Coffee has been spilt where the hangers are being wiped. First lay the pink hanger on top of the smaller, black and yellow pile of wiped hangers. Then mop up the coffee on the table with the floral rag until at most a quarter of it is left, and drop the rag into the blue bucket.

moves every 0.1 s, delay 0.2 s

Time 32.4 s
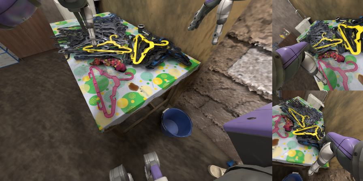C554 R557538345500600500466500594096t515488623i521606624m504606625r487607622e616499267 L457543348500600500534500406096t515512623i521394624m504394625r487393622e412521277

hold
Rm500498500
Ri498500500m500481499r500489501
Ri496500500m500456485r500458494
Ri495500500m502445462r502437467
Rm502459456r503449447
Ri498500500m502482469r502478457
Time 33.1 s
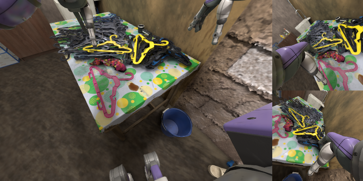C554 R557538345500600500466500594086t515488623i518605624m504572617r487577620e616499267 L457543348500600500534500406096t515512623i521394624m504394625r487393622e412521277

Rr501496479
Rm500499494r500499493
Ri500499500m500500495r500500495
R498509501500501503500t500506501i500494501 L494496498
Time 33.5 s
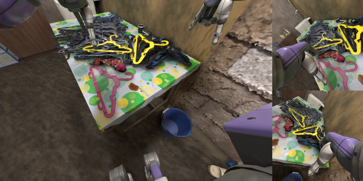C554 R557538345500600500466500594072t515488623i516605624m506543578r490539570e616499267 L457543348500600500534500406096t515512623i521394624m504394625r487393622e412521277

R495523502501503507500t500511501i500489501 L486489495
R491534503502504511500t500512501i500486498 L478483492
R486540503503505513500t500511499i499486492 L471479490
R480543503503505515500t500511494i500486485 L468477490
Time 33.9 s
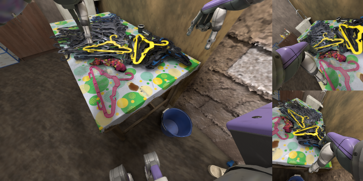C554 R555547346491600501470496595055t515498624i516593625m506543574r490540566e618505267 L451539346500600500534500406096t515512623i521394624m504394625r487393622e408519274

R474543501503506515500t500513485i501489485 L467476489
R468538498501508511500t500511484i501490491 L468477489
R461533496499512505500t501508488i501497497 L468477489e486489484
R458527497498516501500i500496500e484586546 L468477490e486488484
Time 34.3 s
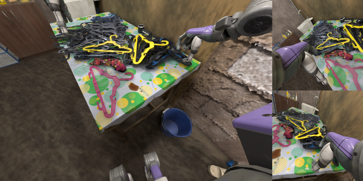C554 R545563346473596506479488597033t516512615i516577609m506543574r490540566e619510268 L439530341500600500534500406096t515512623i521394624m504394625r487393622e403517269

R457520498498518499500t500503499i500497500e467591551 L469478491
R454514496498517498500t500502500i500499500e449579553 L470477490
R452512494498517497500t500504499i500497498m500500499r500500499e435563551 L469477489
R450511493497518497500t500501500i500499500m500500501r500501500e425548547 L467476489
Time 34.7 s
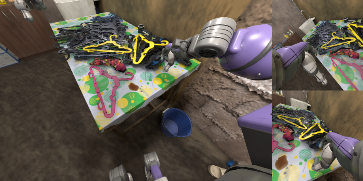C554 R527574345472596509502491600025t516518607i517572608m506543574r490540566e612542286 L425520337500600500534500406096t515512623i521394624m504394625r487393622e397512262

R448510493497519497500i500499500m500500501e419535541 L467476489
R449509492497517497500t500503499i500496499m500500499r500500499e429509537 L469478490
R457508493497514498500t500501500i500501500m501500500r500499500e452473536 L474482491
R464507495497513498500t501501500i500501500m501500500e462453534 L477483492
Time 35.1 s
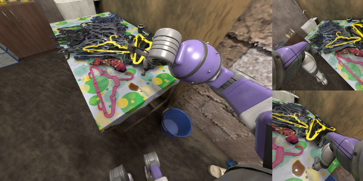C554 R503579341479597512531495595021t516521606i517570607m506543574r490541566e575564309 L410509332500600500534500406096t515512623i521394624m504394625r487393622e394507256

R463508495497513498500m500500501r500500501e456451528 L477482492
R456509494497515499500e443455521 L474481491
R451510493497518498500e432463513 L474481491
R451510493497518498500e431474503 L479485493
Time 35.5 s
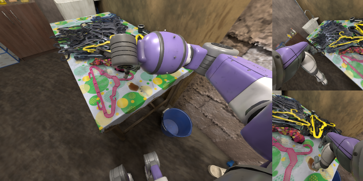C554 R485583339484598512550497587021t517522606i517571607m506543574r490540566e553544322 L399500328500600500534500406096t515512623i521394624m504394625r487393622e393503252

R450510493497517499500e432485494 L487490496
R449511493496517499500e433491487 L494495498
R452513493496517499500e437492481
R457515493497516499500e443500476
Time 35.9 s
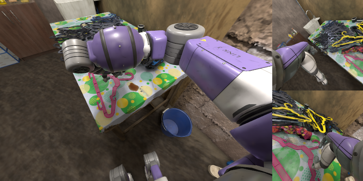C554 R463588335490599511571499570021t517522606i517571607m506543574r490540566e523536320 L393496326500600500534500406096t515512623i521394624m504394625r487393622e394500251

R464518493498514499500e452508474
R472521493498512499500
R481519496499509500500
R486517497499507500500
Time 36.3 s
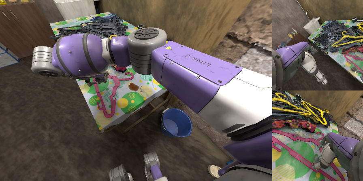C554 R448595332495600508585500553021t517522606i517571607m506543574r490540566e502538309 L393496325500600500534500406096t515512623i521394624m504394625r487393622e394500251

R492511498500505500500
R497505499500502500500
hold
R500500500
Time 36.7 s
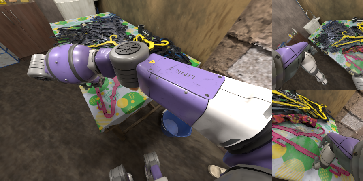C554 R444600331496600508589500546021t517522606i517571607m506543574r490540566e495541303 L393496325500600500534500406096t515512623i521394624m504394625r487393622e394500251

hold
R500501500
R500503501
R500505501
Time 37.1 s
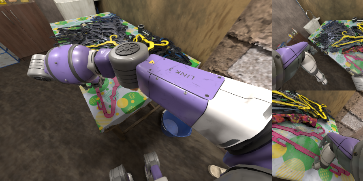C554 R443600331496600508589500546021t517522606i517571607m506543574r490540566e495541303 L393496326500600500534500406096t515512623i521394624m504394625r487393622e394500251

R499506500
R499506500
R499506501
R500505501
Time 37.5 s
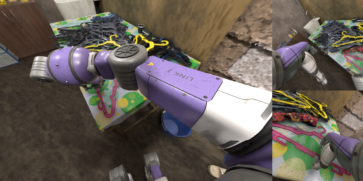C554 R443603331496600508589500546021t517522606i517571607m506543574r490540566e494542302 L393496326500600500534500406096t515512623i521394624m504394625r487393622e394500251

R500505500
R500506500
R499506500
R499506500
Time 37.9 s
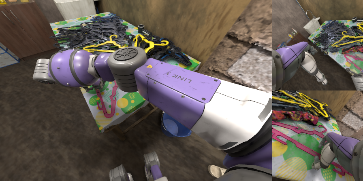C554 R443605332496600508589500546021t517522606i517571607m506543574r490540566e494543301 L393496326500600500534500406096t515512623i521394624m504394625r487393622e394500251

R500506500
R500506501
R500505501
R500505500
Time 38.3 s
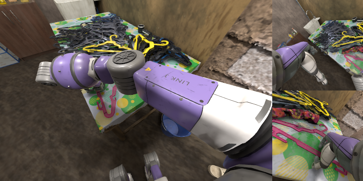C554 R443607332496600508589500546021t517522606i517571607m506543574r490540566e493545300 L393496326500600500534500406096t515512623i521394624m504394625r487393622e394500251

R500506500
R500500500
Ri500500501
hold
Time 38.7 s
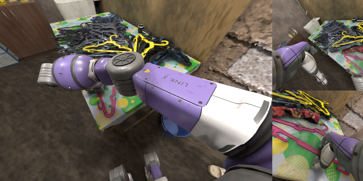C554 R443608332496600508589500546021t517522606i517571607m506543574r490540566e493546300 L393495325500600500534500406096t515512623i521394624m504394625r487393622e394500251

hold
hold
hold
Rt500502500i500498500
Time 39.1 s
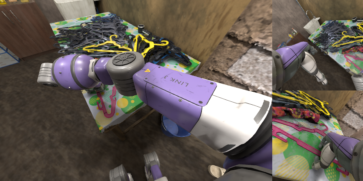C554 R443608332496600508589500546021t517522606i517571608m506543574r490540566e493546300 L393496325500600500534500406096t515512623i521394624m504394625r487393622e394500251

Rt500505500i500495500
hold
R500501500t500504500i500495500
Ri500495500
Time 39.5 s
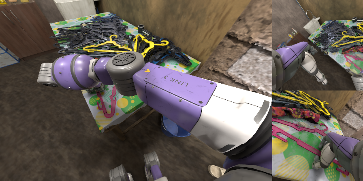C554 R443608332496600508589500546015t517525606i517567608m506543574r490540566e493546300 L393496326500600500534500406096t515512623i521394624m504394625r487393622e394500251

Rt500502500i500495500
Rt500502500i500495500
Rt500503500i500495500
R500501500t501504500i501495500
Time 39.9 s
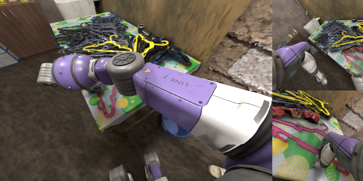C554 R443608332496600508589500546010t517528606i518562608m506543574r490540566e493546300 L393496326500600500534500406096t515512623i521394624m504394625r487393622e394500251

Rt500501500i500495500
Rt500502499i500498499m500500499r500500499
Rt500503498i500497498m500500497r500500497
Rt501506498i501495498
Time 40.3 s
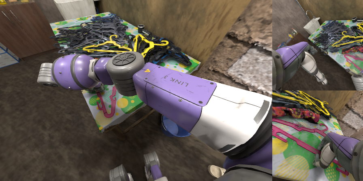C554 R443608332496600508589500546007t517529607i518559608m506543574r490540566e493546300 L393496326500600500534500406096t515512623i521394624m504394625r487393622e394500251

Ri501494497m500500497r500500497
Ri501493497m500500497r500500497
Rt500506497i501492496m500500497
Rm500500497r500501497
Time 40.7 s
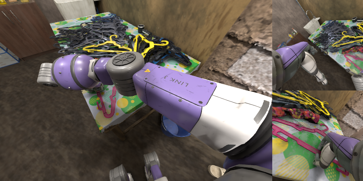C554 R443608332496600508589500546006t518531607i518560608m506543571r490540563e493545300 L393496326500600500534500406096t515512623i521394624m504394625r487393622e394500251

R500499500t500507497i502491496m500500497
R500494500
R500487500501500500500t500508496i502489495m500500497r500501498
R500476500502500500500
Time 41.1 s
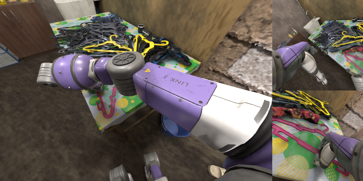C554 R443607332496600508589500546006t518531607i518560609m506543567r490541559e493545300 L393496326500600500534500406096t515512623i521394624m504394625r487393622e394500251

R500466500502500499500t501509495i502489493m500501498r500501498
R501458500502500499500e503475508
R502453501503500499500e501464507
R508452508503500498500t500509495m500501499r500501499e506459508
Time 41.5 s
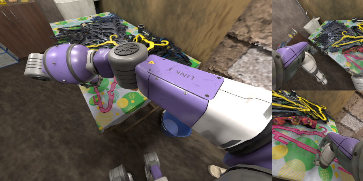C554 R443594332496599511589498546006t518531607i519560609m506544564r490542557e495538303 L393496325500600500534500406096t515512623i521394624m504394625r487393622e394500251

R516457516503500498500e513462511
R526472526502499498500e521473516
R533484534501499497500
R536495536500499497500
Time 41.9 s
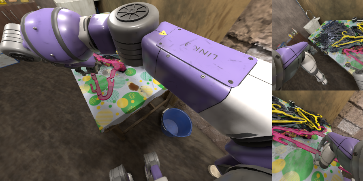C554 R450576339499599516588494547007t518531607i519560609m506545563r490543556e501522308 L393496326500600500534500406096t515512623i521394624m504394625r487393622e394501251

R537499537500499497500
R537500537500499497500e527490513
R536500537501499497500e524488510
R536499537501498497500e524491509
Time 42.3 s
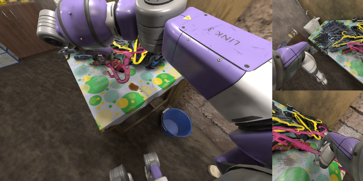C554 R466575355503599515587490548007t518531607i519560609m506545563r490543556e513519315 L393496326500600500534500406096t515512623i521394624m504394625r487393622e393501251

R536500536500498497500
R537500537501499497500
R537501537501499497500
R537500537501499498500
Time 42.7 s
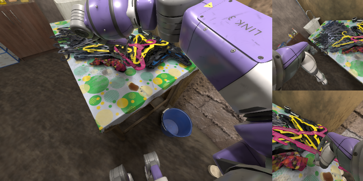C554 R482575371507598516585486550007t518531607i519560609m506545563r490543556e523517319 L393495325500600500534500406096t515512623i521394624m504394625r487393622e394500251

R537500537501499498500
R537501537501499497500e515502502
R535504536501498497500e510506503
R532510533
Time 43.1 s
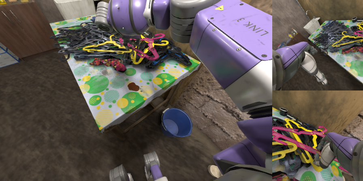C554 R498575387510598517584483551007t518531607i519560609m506545563r490543556e531519321 L393496326500600500534500406096t515512623i521394624m504394625r487393622e394500251

R530517530501500499500
R523518523
R515517515
R507510508
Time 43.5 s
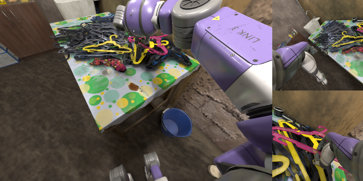C554 R510580399512598517583481552007t518531607i519560609m506545563r490543556e533523322 L393495325500600500534500406096t515512623i521394624m504394625r487393622e394500251

hold
R499500500
hold
hold
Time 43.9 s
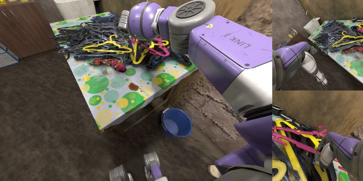C554 R513584402512598518583481552007t518531607i519560609m506545563r490543556e532527322 L393495325500600500534500406096t515512623i521394624m504394625r487393622e394500251

hold
R501505499501498502500
R501510499503497504500
R502511499503498505500
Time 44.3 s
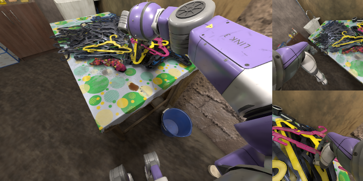C554 R513584402511598518583481552007t518531607i519560609m506545563r490543556e532527322 L393495325500600500534500406096t515512623i521394624m504394625r487393622e394500251

R501511499502498505500t500506497i501491495
R500507499t500502499i500497498
R500504499t500499500i500501500
R500501500501500500500t500498500i500502500
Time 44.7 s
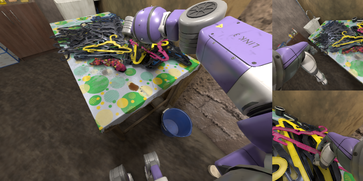C554 R513589402504597522582484555007t518531607i518560609m506545563r490543556e539528323 L393495325500600500534500406096t515512623i521394624m504394625r487393622e394500251

Rt500497500i500502500
Rt500497500i500503500
Rt499493501i499508500m500499504r500498504
Rt499495499i499508499m500498507r500497506
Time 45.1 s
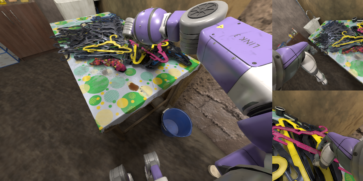C554 R513589402504597523582484555010t518529607i518562609m506545563r490543556e540528323 L393495325500600500534500406096t515512623i521394624m504394625r487393622e394500251

Rm500498508r500497507
Rt500500499i499502499m500500506r500499505
R499498500499499500500m500500504r500500504
R497489499498495500500
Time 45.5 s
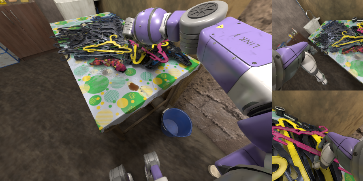C554 R513589402504597523582484555018t517523606i517570608m506543571r490540563e540528323 L393495325500600500534500406096t515512623i521394624m504394625r487393622e394500251

R493478498498491499500
R488469496497487499500m500500501e510477499
R482466495496484499500e507474498
R474472492495482499500
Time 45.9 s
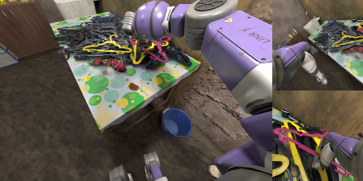C554 R511583401503598521576485563018t517524606i517570608m506543574r490540566e542525323 L393495325500600500534500406096t515512623i521394624m504394625r487393622e394500251

R466483489495482499500
R460493488495482499500
R457499488495482499500
R458502488495482499500
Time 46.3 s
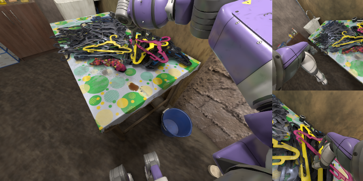C554 R498572397500599514557489582018t517524606i517570608m506543574r490540566e543517323 L393496326500600500534500406096t515512623i521394624m504394625r487393622e394500251

R458502487496482499500e482500498
R457502487496482499500e479500497
R457503487495482499500e477502496
R459506487495482499500e478506496
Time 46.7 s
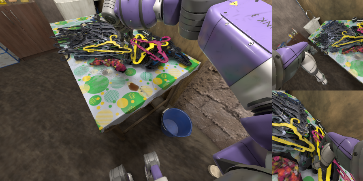C554 R477573391499600506529494595018t517524606i517570608m506543574r490540566e533517322 L393496326500600500534500406096t515512623i521394624m504394625r487393622e394501251

R461509488496483499500e478508495
R471517491497489500500e481512496
R484523495499496500500e488513497
R494517499
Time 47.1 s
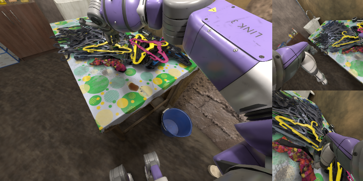C554 R461578385500600499507501600018t517524606i517570608m506543574r490540566e523521320 L393496326500600500534500406096t515512623i521394624m504394625r487393622e394501251

hold
hold
hold
hold
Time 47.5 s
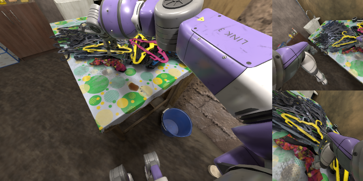C554 R460582385500600499506501600018t517524606i517570608m506543574r490540566e521523319 L393495325500600500534500406096t515512623i521394624m504394625r487393622e394500251

R500500500
Rt500500501i500501502m500500501
Rt501495509i499508511m499501512r500499505
Rt502482517i501521517m498511532r499502527
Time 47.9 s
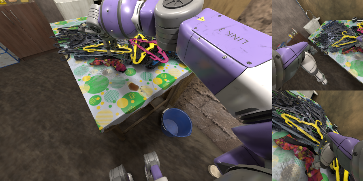C554 R460582385500600500506500600018t517524607i517571608m506543574r490540566e522523319 L393495325500600500534500406096t515512623i521394624m504394625r487393622e394500251

Rt499471515i503528513m498540546r498529551
Rt500471507i504522505m498559536r498557549
Rt498481500i504510500m500551517r499557527
Rt498492499i502504500m500523502r499540504
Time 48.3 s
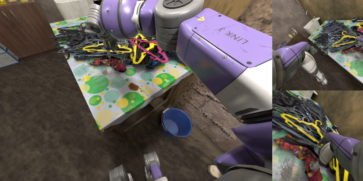C554 R460582385500600500506500600078t517496624i519600625m504578623r488565618e522523319 L393495325500600500534500406096t515512623i521394624m504394625r487393622e394500251

Rt498497499i501504499m500509499r500518498
Rm500504500
hold
hold
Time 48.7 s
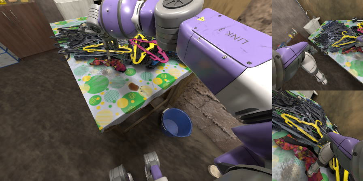C554 R460582385500600500506500600096t516488623i521603625m504605625r488606622e522523319 L393495325500600500534500406096t515512623i521394624m504394625r487393622e394500251

hold
hold
hold
hold
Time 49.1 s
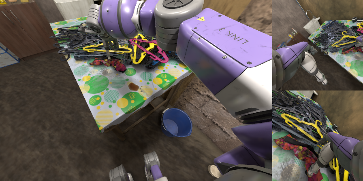C554 R460582385500600500506500600096t516488623i521602625m504607625r488606622e522523319 L393495325500600500534500406096t515512623i521394624m504394625r487393622e394500251

hold
hold
hold
hold
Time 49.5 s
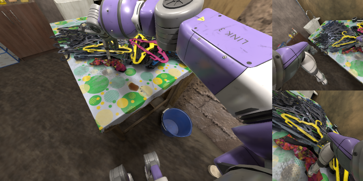C554 R460582385500600500506500600096t516488623i521602625m504607625r488606622e522523319 L393495325500600500534500406096t515512623i521394624m504394625r487393622e394500251

hold
hold
hold
hold
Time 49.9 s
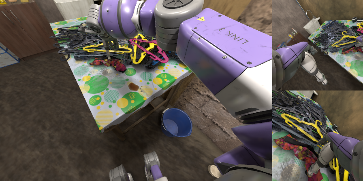C554 R460582385500600500506500600096t516488623i521602625m504607625r488606622e522523319 L393495325500600500534500406096t515512623i521394624m504394625r487393622e394500251

hold
hold
hold
hold
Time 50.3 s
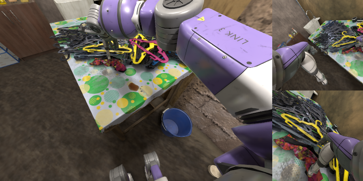C554 R460582385500600500506500600096t516488623i521602625m504607625r488606622e522523319 L393495325500600500534500406096t515512623i521394624m504394625r487393622e394500251

hold
hold
hold
hold
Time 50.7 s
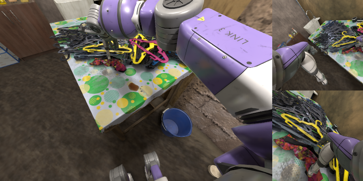C554 R460582385500600500506500600096t516488623i521602625m504607625r488606622e522523319 L393495325500600500534500406096t515512623i521394624m504394625r487393622e394500251

hold
hold
hold
R493513500t499512502i500497500m500494500r500495500
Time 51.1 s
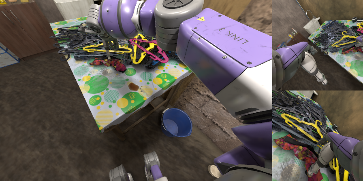C554 R460582385500600500506500600096t516488623i521602625m504607625r488606622e522523319 L393495325500600500534500406096t515512623i521394624m504394625r487393622e394500251

R486526500500501500500t499516502i500491500m500488500r500489500
R486535499t500509501i500492500m500488500r500489500
R491536499t500505500i500494499m500489500r500489500
R496533500t500503500i500500499m500495500r500496500
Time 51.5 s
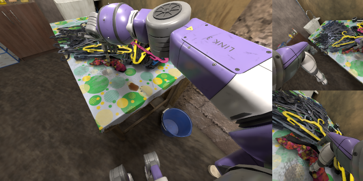C554 R456591385500600499507501600079t515501625i521593626m504596625r488596622e515530317 L393496325500600500534500406096t515512623i521394624m504394625r487393622e394500251

R498523500i500498499m500496500r500497500
R500513500t500506500i500498500m500499500r500496500
R500504500t500501500i500499500m500499500r500499500
Ri500499500
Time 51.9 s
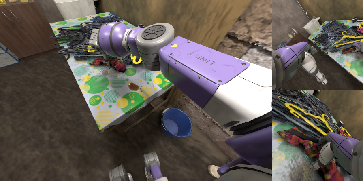C554 R454602384500600499507501600071t515504625i521591625m504590625r488590622e512537315 L393495325500600500534500406096t515512623i521394624m504394625r487393622e394500251

Rt500502500i500498500m500497500r500498500
Rt500504500i500495500m500495500r500496500
Rm500495500r500496500
Rt500504500i501495500m500495500r500495500
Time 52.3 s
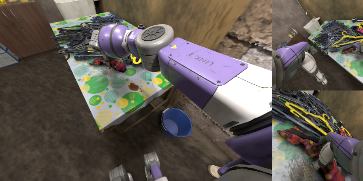C554 R454602384500600500507500600068t515506625i521589625m504589625r488589622e511537315 L393495325500600500534500406096t515512623i521394624m504394625r487393622e394500251

Rt500504500i501495500m500495500r500496500
Rt500504500i500495500m500495500r500495500
Rt500504500i500495500m500495500r500495500
Rt500504500i500495500m500495500r500495500
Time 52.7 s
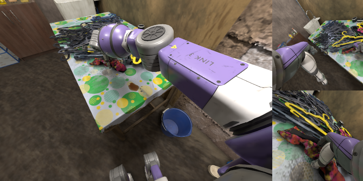C554 R454602384500600500507500600057t515511625i521583625m504582625r488583622e512537315 L393495325500600500534500406096t515512623i521394624m504394625r487393622e394500251

Rt500504500i500495500m500495500r500495500
Rt500504500i500495500m500495500r500495500
Rt500504500i500495500m500495500r500495500
Rt500504500i500495500m500495500r500494500
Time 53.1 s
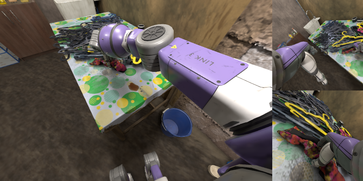C554 R454602384500600500507500600046t515515625i521577625m504576625r488577622e512537315 L393495325500600500534500406096t515512623i521394624m504394625r487393622e394500251

Rt500504500i500495500m500495500r500494500
Rt500505500i500495500m500495500r500494500
Rt500505500i500495500m500495500r500494500
Rt500505500i500495500m500495500r500494500
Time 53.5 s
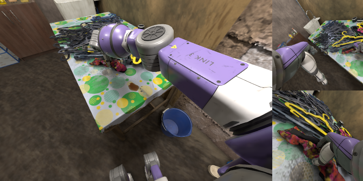C554 R454602384500600500507500600034t515521625i521570626m504569625r488569622e512537315 L393495325500600500534500406096t515512623i521394624m504394625r487393622e394500251

Rt500505500i500494500m500495500r500494500
Rt500505500i500494500m500495500r500494500
Rt500506500i500494500m500495500r500494500
Rt500506500i500494500m500495500r500494500
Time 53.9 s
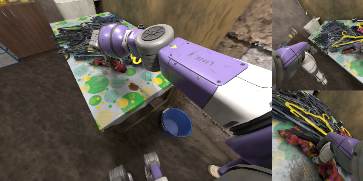C554 R454602384500600500507500600023t515526625i521564626m504564625r488563622e512537315 L393495325500600500534500406096t515512623i521394624m504394625r487393622e394500251

Rt500506500i500494500m500494500r500494499
Rt500506500i500494500m500494500r500494499
Rt500506500i500494500m500494500r500494500
Rt500506499i500493499m500494499
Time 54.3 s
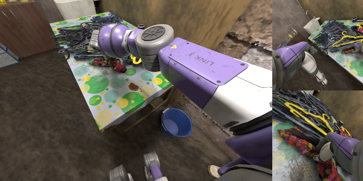C554 R454602384500600500507500600009t515533625i521557626m504557626r488555622e512537315 L393495325500600500534500406096t515512623i521394624m504394625r487393622e394500251

Rt500506499i500493498m500494499r500495500
Rt500507499i500494498m500494499r500496500
Rt500503499i499498499m500499499
Rt501516495i499491497m500496498
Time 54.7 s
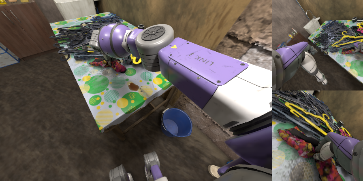C554 R454602384500600500507500600001t515536625i522551626m504551626r488549622e512537315 L393495325500600500534500406096t515512623i521394624m504394625r487393622e394500251

Rt503527489i498484494m501492496
Rt504534484i498479491m501489495
hold
Rt503534484
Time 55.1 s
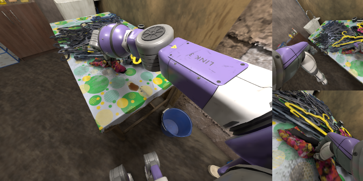C554 R454602384500600500507500600000t516537625i523550626m504551626r488547622e512537315 L393495325500600500534500406096t515512623i521394624m504394625r487393622e394500251

hold
Ri499480490m501490494
hold
hold
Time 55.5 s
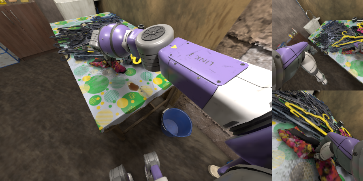C554 R454602384500600500507500600000t514537625i520551626m504550626r488547622e512537315 L393495325500600500534500406096t515512623i521394624m504394625r487393622e394500251

R500488500500499500500
R501475499
R505467495501498500500
R510465488500497500500
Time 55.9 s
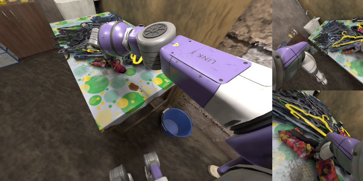C554 R454597384500600500506500600000t515538625i520552626m505551626r488547622e514533316 L393495325500600500534500406096t515512623i521394624m504394625r487393622e394500251

R517471481500497500500
R522479475500497500500e543474510
R522487474
R519492477499498500500
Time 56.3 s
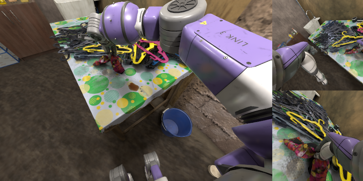C554 R461584377500600501502499600000t515538625i520552626m505551626r488547622e529522321 L393496325500600500534500406096t515512623i521394624m504394625r487393622e394500251

R511496486
hold
hold
hold
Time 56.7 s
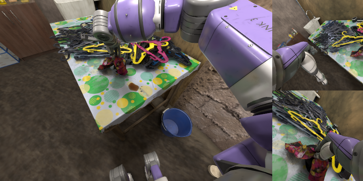C554 R466582371499600501500499600000t515538625i520552626m505551626r488547622e538519323 L393496326500600500534500406096t515512623i521394624m504394625r487393622e394501251

hold
hold
hold
hold
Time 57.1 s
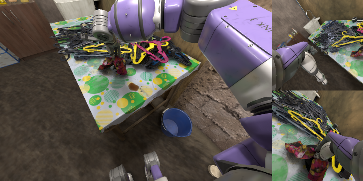C554 R466582371500600500500500600000t515538625i520552626m505551626r488547622e538519322 L393496326500600500534500406096t515512623i521394624m504394625r487393622e394501251

hold
hold
hold
hold
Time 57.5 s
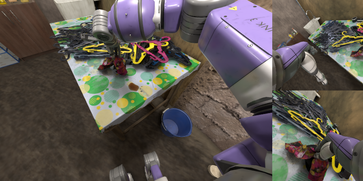C554 R466582371500600500500500600000t515538625i520552626m505551626r488547622e537519322 L393496326500600500534500406096t515512623i521394624m504394625r487393622e394501251

hold
hold
R509507491500498500500
R518515482500497500500
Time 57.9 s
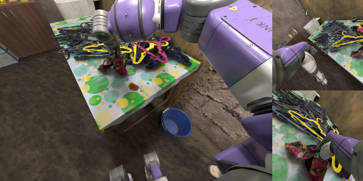C554 R466582371500600500500500600000t515538625i520552626m505551626r488547622e538519322 L393496326500600500534500406096t515512623i521394624m504394625r487393622e394501251

R525520476500496500500e531501501
R528522473499495500500
R528523471499494500500
R529524471499494499500
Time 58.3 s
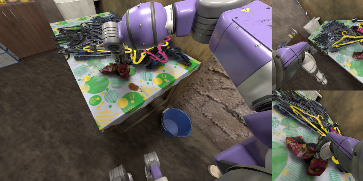C554 R476590361499600500494499600000t515538625i520552626m505551626r488547622e550521323 L393496326500600500534500406096t515512623i521394624m504394625r487393622e394501251

R527521472499495499500
R524519474499496500500e525505496
R519516478500496500500e519505496
R514513481500497500500e515505497
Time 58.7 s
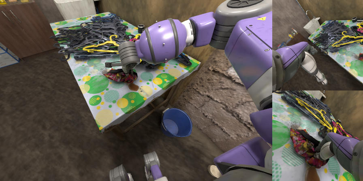C554 R487599349500600500486500599000t515538625i520552626m505551626r488547622e562524322 L393496326500600500534500406096t515512623i521394624m504394625r487393622e394501251

R502508484499498499500e501504500
R490504485e488502503
R490503481e488501503
R497502478e494503501
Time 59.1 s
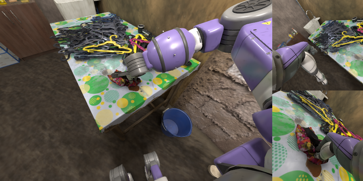C554 R490602343500600500483500599000t515538625i520552626m505551626r488547622e565526321 L393496326500600500534500406096t515512623i521394624m504394625r487393622e393501251

R506501478e503503499
R514502482e512500498
R520502489i498478490e518499496
R522501497e522499494
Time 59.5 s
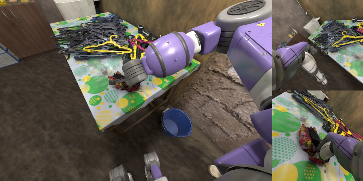C554 R491602333500600500482500598000t515538625i521552626m505551626r488547622e565526321 L393496326500600500534500406096t515512623i521394624m504394625r487393622e394501251

R520502507e521500493
R515502516e516497495
R505502522
R496501524
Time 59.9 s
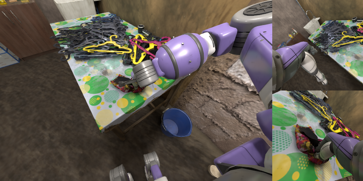C554 R499602335500600500482500598000t515538625i522551626m505551626r488547622e573525319 L393496326500600500534500406096t515512623i521394624m504394625r487393622e394501251

R487501520
R481501515
R478501506
R478501497
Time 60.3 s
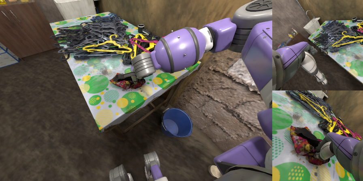C554 R495602342501600499483501598000t515538625i522551626m505550625r488547622e571525320 L393495325500600500534500406096t515512623i521394624m504394625r487393622e394500251

R483501488e482500504
R491501482e488500502
R506501486500502501500e504500499
R521500494500504501500e518499496
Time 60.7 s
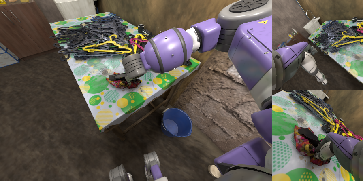C554 R488602340501600500483501598000t515538625i522551626m505551625r488547622e563526322 L393495325500600500534500406096t515512623i521394624m504394625r487393622e394501251

R532495499500506500500
R536488499500507499500
R537477498500507500500
R536469497500508500500
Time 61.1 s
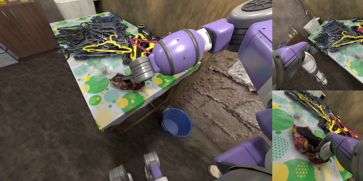C554 R500600337500600500491500600000t515538625i522551626m505551626r488547622e573524319 L393495325500600500534500406096t515512623i521394624m504394625r487393622e394500251

R539469499500508499500e537484480
R541473501499508499500e538488476
R545480505499509500500e541496471 Le499499498
R547488508500509500500e538503469
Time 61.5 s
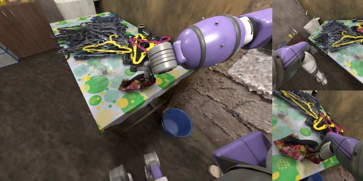C554 R515589336500600500501500600000t515538625i522551626m505551625r488547622e585520313 L393496326500600500534500406096t515512623i521394624m504394625r487393622e394501251

R546493510500508499500e535507469
R542495510500507499500e528508471
R538497509500506499500
R531497508500505500500
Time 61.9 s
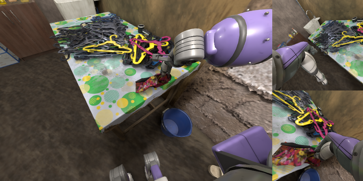C554 R537583340500600500514500599000t515538625i522551626m505551625r488547622e606521296 L393496325500600500534500406096t515512623i521394624m504394625r487393622e394500251

R518499505500503500500
hold
hold
hold
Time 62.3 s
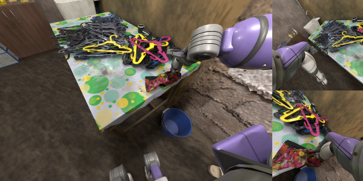C554 R545583342500600500519501598000t515538625i522551626m505551625r488547622e611524290 L393495325500600500534500406096t515512623i521394624m504394625r487393622e394500251

hold
hold
hold
hold
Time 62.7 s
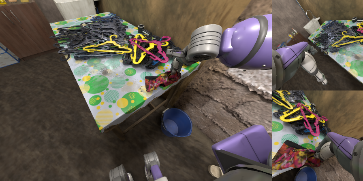C554 R545583342500600500519500598000t515538625i522551626m505551625r488547622e611524290 L393495325500600500534500406096t515512623i521394624m504394625r487393622e394500251

hold
hold
hold
hold
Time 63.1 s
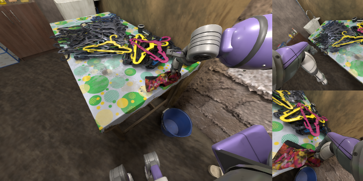C554 R545583342500600500519500598000t515538625i522551626m505551625r488547622e611524290 L393495325500600500534500406096t515512623i521394624m504394625r487393622e394500251

hold
hold
hold
hold
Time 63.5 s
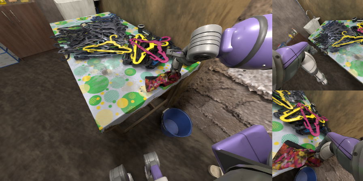C554 R545583342500600500519500598000t515538625i522551626m505551625r488547622e611524290 L393495325500600500534500406096t515512623i521394624m504394625r487393622e394500251

R513503495
R527509489
R537516485
R538522484
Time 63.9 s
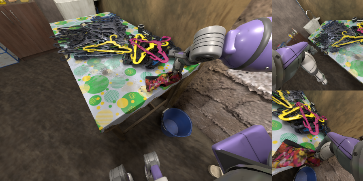C554 R551584340500600500519500598000t515538625i522551626m505551625r488547622e615527284 L393496326500600500534500406096t515512623i521394624m504394625r487393622e394500251

R538530484500501500500
R537536485
R534539487
R532542487
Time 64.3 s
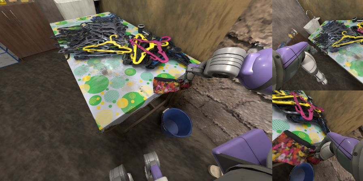C554 R565595334500600500520500598000t515538625i522551626m505551625r488547622e621533269 L393495325500600500534500406096t515512623i521394624m504394625r487393622e394500251

R529543488e503495485
R528544489e502489496
R526544490e500490506
R526546489e499494514
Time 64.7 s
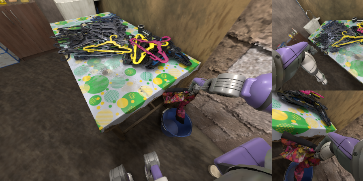C554 R579613329500600500520500598000t515538625i522551626m505551625r488547622e624534258 L393496326500600500534500406096t515512623i521394624m504394625r487393622e394500251

R523545490e497497522
R521547491e493503529
R518547493e491510534
R515547495
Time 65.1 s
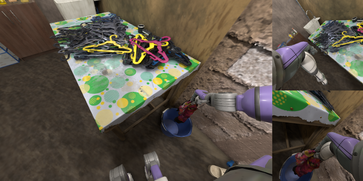C554 R591636324500600499520501598000t515538625i522551626m505551625r488547622e622531266 L393496325500600500534500406096t515512623i521394624m504394625r487393622e394500251

R510542496
R506536497e487522523
R504528498e490520515
R502522499e492516510
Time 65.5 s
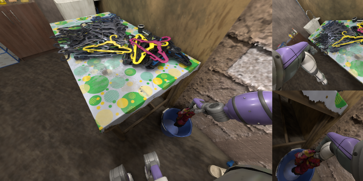C554 R596654322500600500519500598000t515538625i522551626m505551625r488547622e617539279 L393496326500600500534500406096t515512623i521394624m504394625r487393622e394500251

R501511501e496510504
hold
R500500500
hold
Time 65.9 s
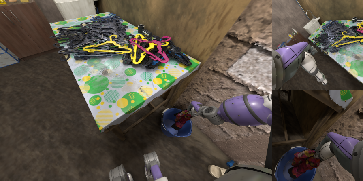C554 R596660322500600500520500598000t515538625i522551626m505551625r488547622e614543281 L393495325500600500534500406096t515512623i521394624m504394625r487393622e394500251

hold
hold
hold
hold
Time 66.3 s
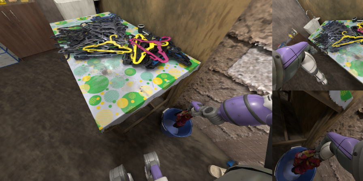C554 R596660322500600500520500598000t515538625i522551626m505551625r488547622e614543281 L393495325500600500534500406096t515512623i521394624m504394625r487393622e394500251

hold
hold
hold
hold
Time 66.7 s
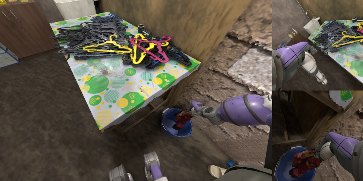C554 R596660322500600500520500598000t515538625i522551626m505551625r488547622e615543281 L393495325500600500534500406096t515512623i521394624m504394625r487393622e394500251

hold
hold
hold
hold
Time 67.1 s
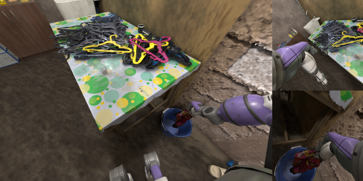C554 R596660322500600500520500598000t515538625i522551626m505551625r488547622e615543281 L393495325500600500534500406096t515512623i521394624m504394625r487393622e394500251

hold
hold
hold
hold
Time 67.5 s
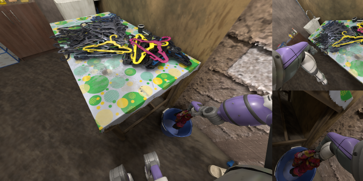C554 R596660322500600500520500598000t515538625i522551626m505551625r488547622e615543281 L393495325500600500534500406096t515512623i521394624m504394625r487393622e394500251

hold
hold
hold
hold
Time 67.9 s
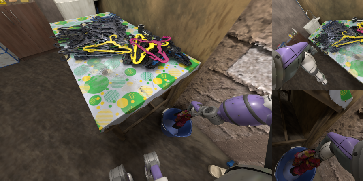C554 R596660322500600500520500598000t515538625i522551626m505551625r488547622e615543281 L393495325500600500534500406096t515512623i521394624m504394625r487393622e394500251

hold
hold
hold
hold
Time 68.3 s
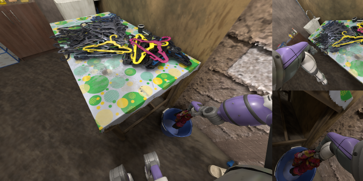C554 R596660322500600500520500598000t515538625i522551626m505551625r488547622e615543281 L393495325500600500534500406096t515512623i521394624m504394625r487393622e394500251

hold
hold
hold
hold
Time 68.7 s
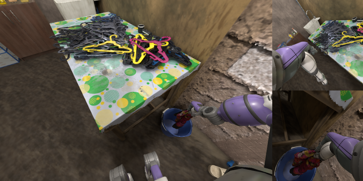C554 R596660322500600500520500598000t515538625i522551626m505551625r488547622e615543281 L393495325500600500534500406096t515512623i521394624m504394625r487393622e394500251

hold
hold
Rt504532485i497481491m500491495r500501500
Rt502518492i498495497m499501498r499508501
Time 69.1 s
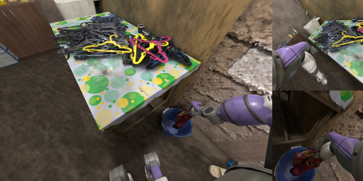C554 R596660322500600500520500598000t515538625i522551626m505551625r488547622e615543281 L393495325500600500534500406096t515512623i521394624m504394625r487393622e394500251

Rt500495499i499513501m499510499r499518501
Rt500481500i500522500m500522500r499525500
Rt500477501i500519500m500520501r501519499
Rt500484501i500513499r501510499
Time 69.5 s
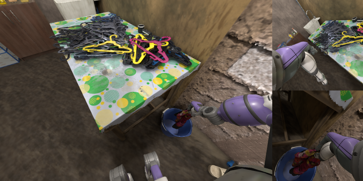C554 R596660322500600500520500598012t515534624i521562627m504561625r487564623e615543281 L393495325500600500534500406096t515512623i521394624m504394625r487393622e394500251

Rt500495500i500504499r501504499
hold
Rr500501500
hold
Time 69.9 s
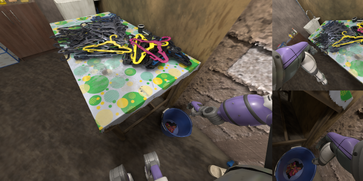C554 R596660322500600500520500598040t515519625i521574625m504574626r488575621e615543281 L393495325500600500534500406096t515512623i521394624m504394625r487393622e394500251

R501497499t500497500i500503500m500503500r500503500
R503489498t500492500i500508500m500508500r500508500
R505480496t500487500i500513500m500513500r500513500
R508472494t500484500i500516500m500516500r500516500
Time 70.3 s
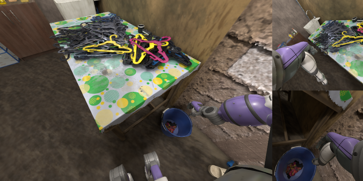C554 R597658321500600500520500598046t515516625i521577625m504577626r488578622e616542280 L393495325500600500534500406096t515512623i521394624m504394625r487393622e394500251

R510466493t500482500i500517500m500518500r500517500
R510464492t500482499i500514500m500518500r500517500
R510466492t500487498i500510499m500513499r500510500
R509471494i500506499r500507500
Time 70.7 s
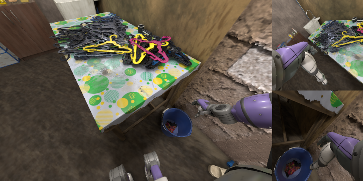C554 R600646319500600500520500598084t515498625i521596626m504596626r488597622e620534273 L393495325500600500534500406096t515512623i521394624m504394625r487393622e394500251

R506479496i500504499
R503490498m500501500
hold
hold
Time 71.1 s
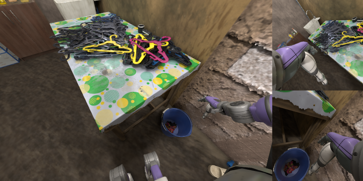C554 R603635317500600500520500598096t515488623i521605624m504606625r488606622e623524262 L393495325500600500534500406096t515512623i521394624m504394625r487393622e394500251

hold
hold
hold
hold
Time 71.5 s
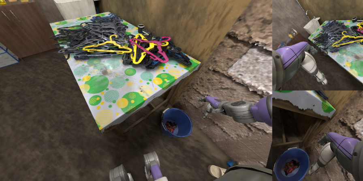C554 R603635317500600500520500598096t515488623i521605624m504606625r488606622e623523262 L393495325500600500534500406096t515512623i521394624m504394625r487393622e394500251

hold
hold
hold
hold
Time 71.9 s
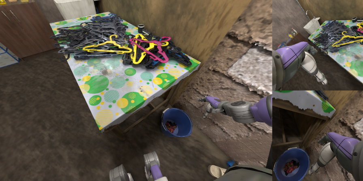C554 R603635317500600500520500598096t515488623i521605624m504606625r488606622e623523262 L393495325500600500534500406096t515512623i521394624m504394625r487393622e394500251

hold
hold
hold
hold
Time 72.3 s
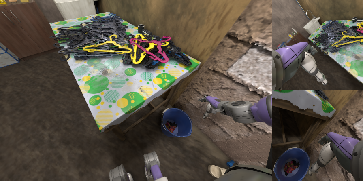C554 R603635317500600500520500598096t515488623i521605624m504606625r488606622e623523262 L393495325500600500534500406096t515512623i521394624m504394625r487393622e394500251

hold
hold
hold
hold
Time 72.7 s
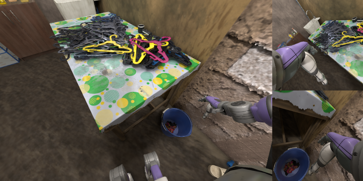C554 R603635317500600500520500598096t515488623i521605624m504606625r488606622e623523262 L393495325500600500534500406096t515512623i521394624m504394625r487393622e394500251

hold
hold
hold
hold
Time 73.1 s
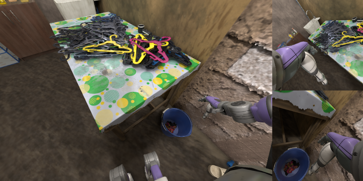C554 R603635317500600500520500598096t515488623i521605624m504606625r488606622e623523262 L393495325500600500534500406096t515512623i521394624m504394625r487393622e394500251

hold
hold
hold
hold
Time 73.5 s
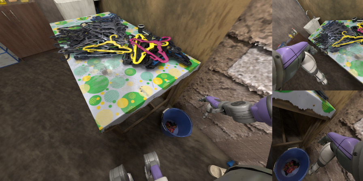C554 R603635317500600500520500598096t515488623i521605624m504606625r488606622e623523262 L393495325500600500534500406096t515512623i521394624m504394625r487393622e394500251

hold
hold
hold
hold
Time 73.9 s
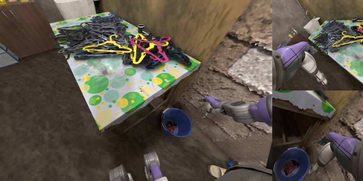C554 R603635317500600500520500598096t515488623i521605624m504606625r488606622e623523262 L393495325500600500534500406096t515512623i521394624m504394625r487393622e394500251

hold
hold
hold
hold
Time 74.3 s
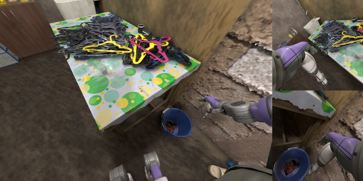C554 R603635317500600500520500598096t515488623i521605624m504606625r488606622e623523262 L393495325500600500534500406096t515512623i521394624m504394625r487393622e394500251

done
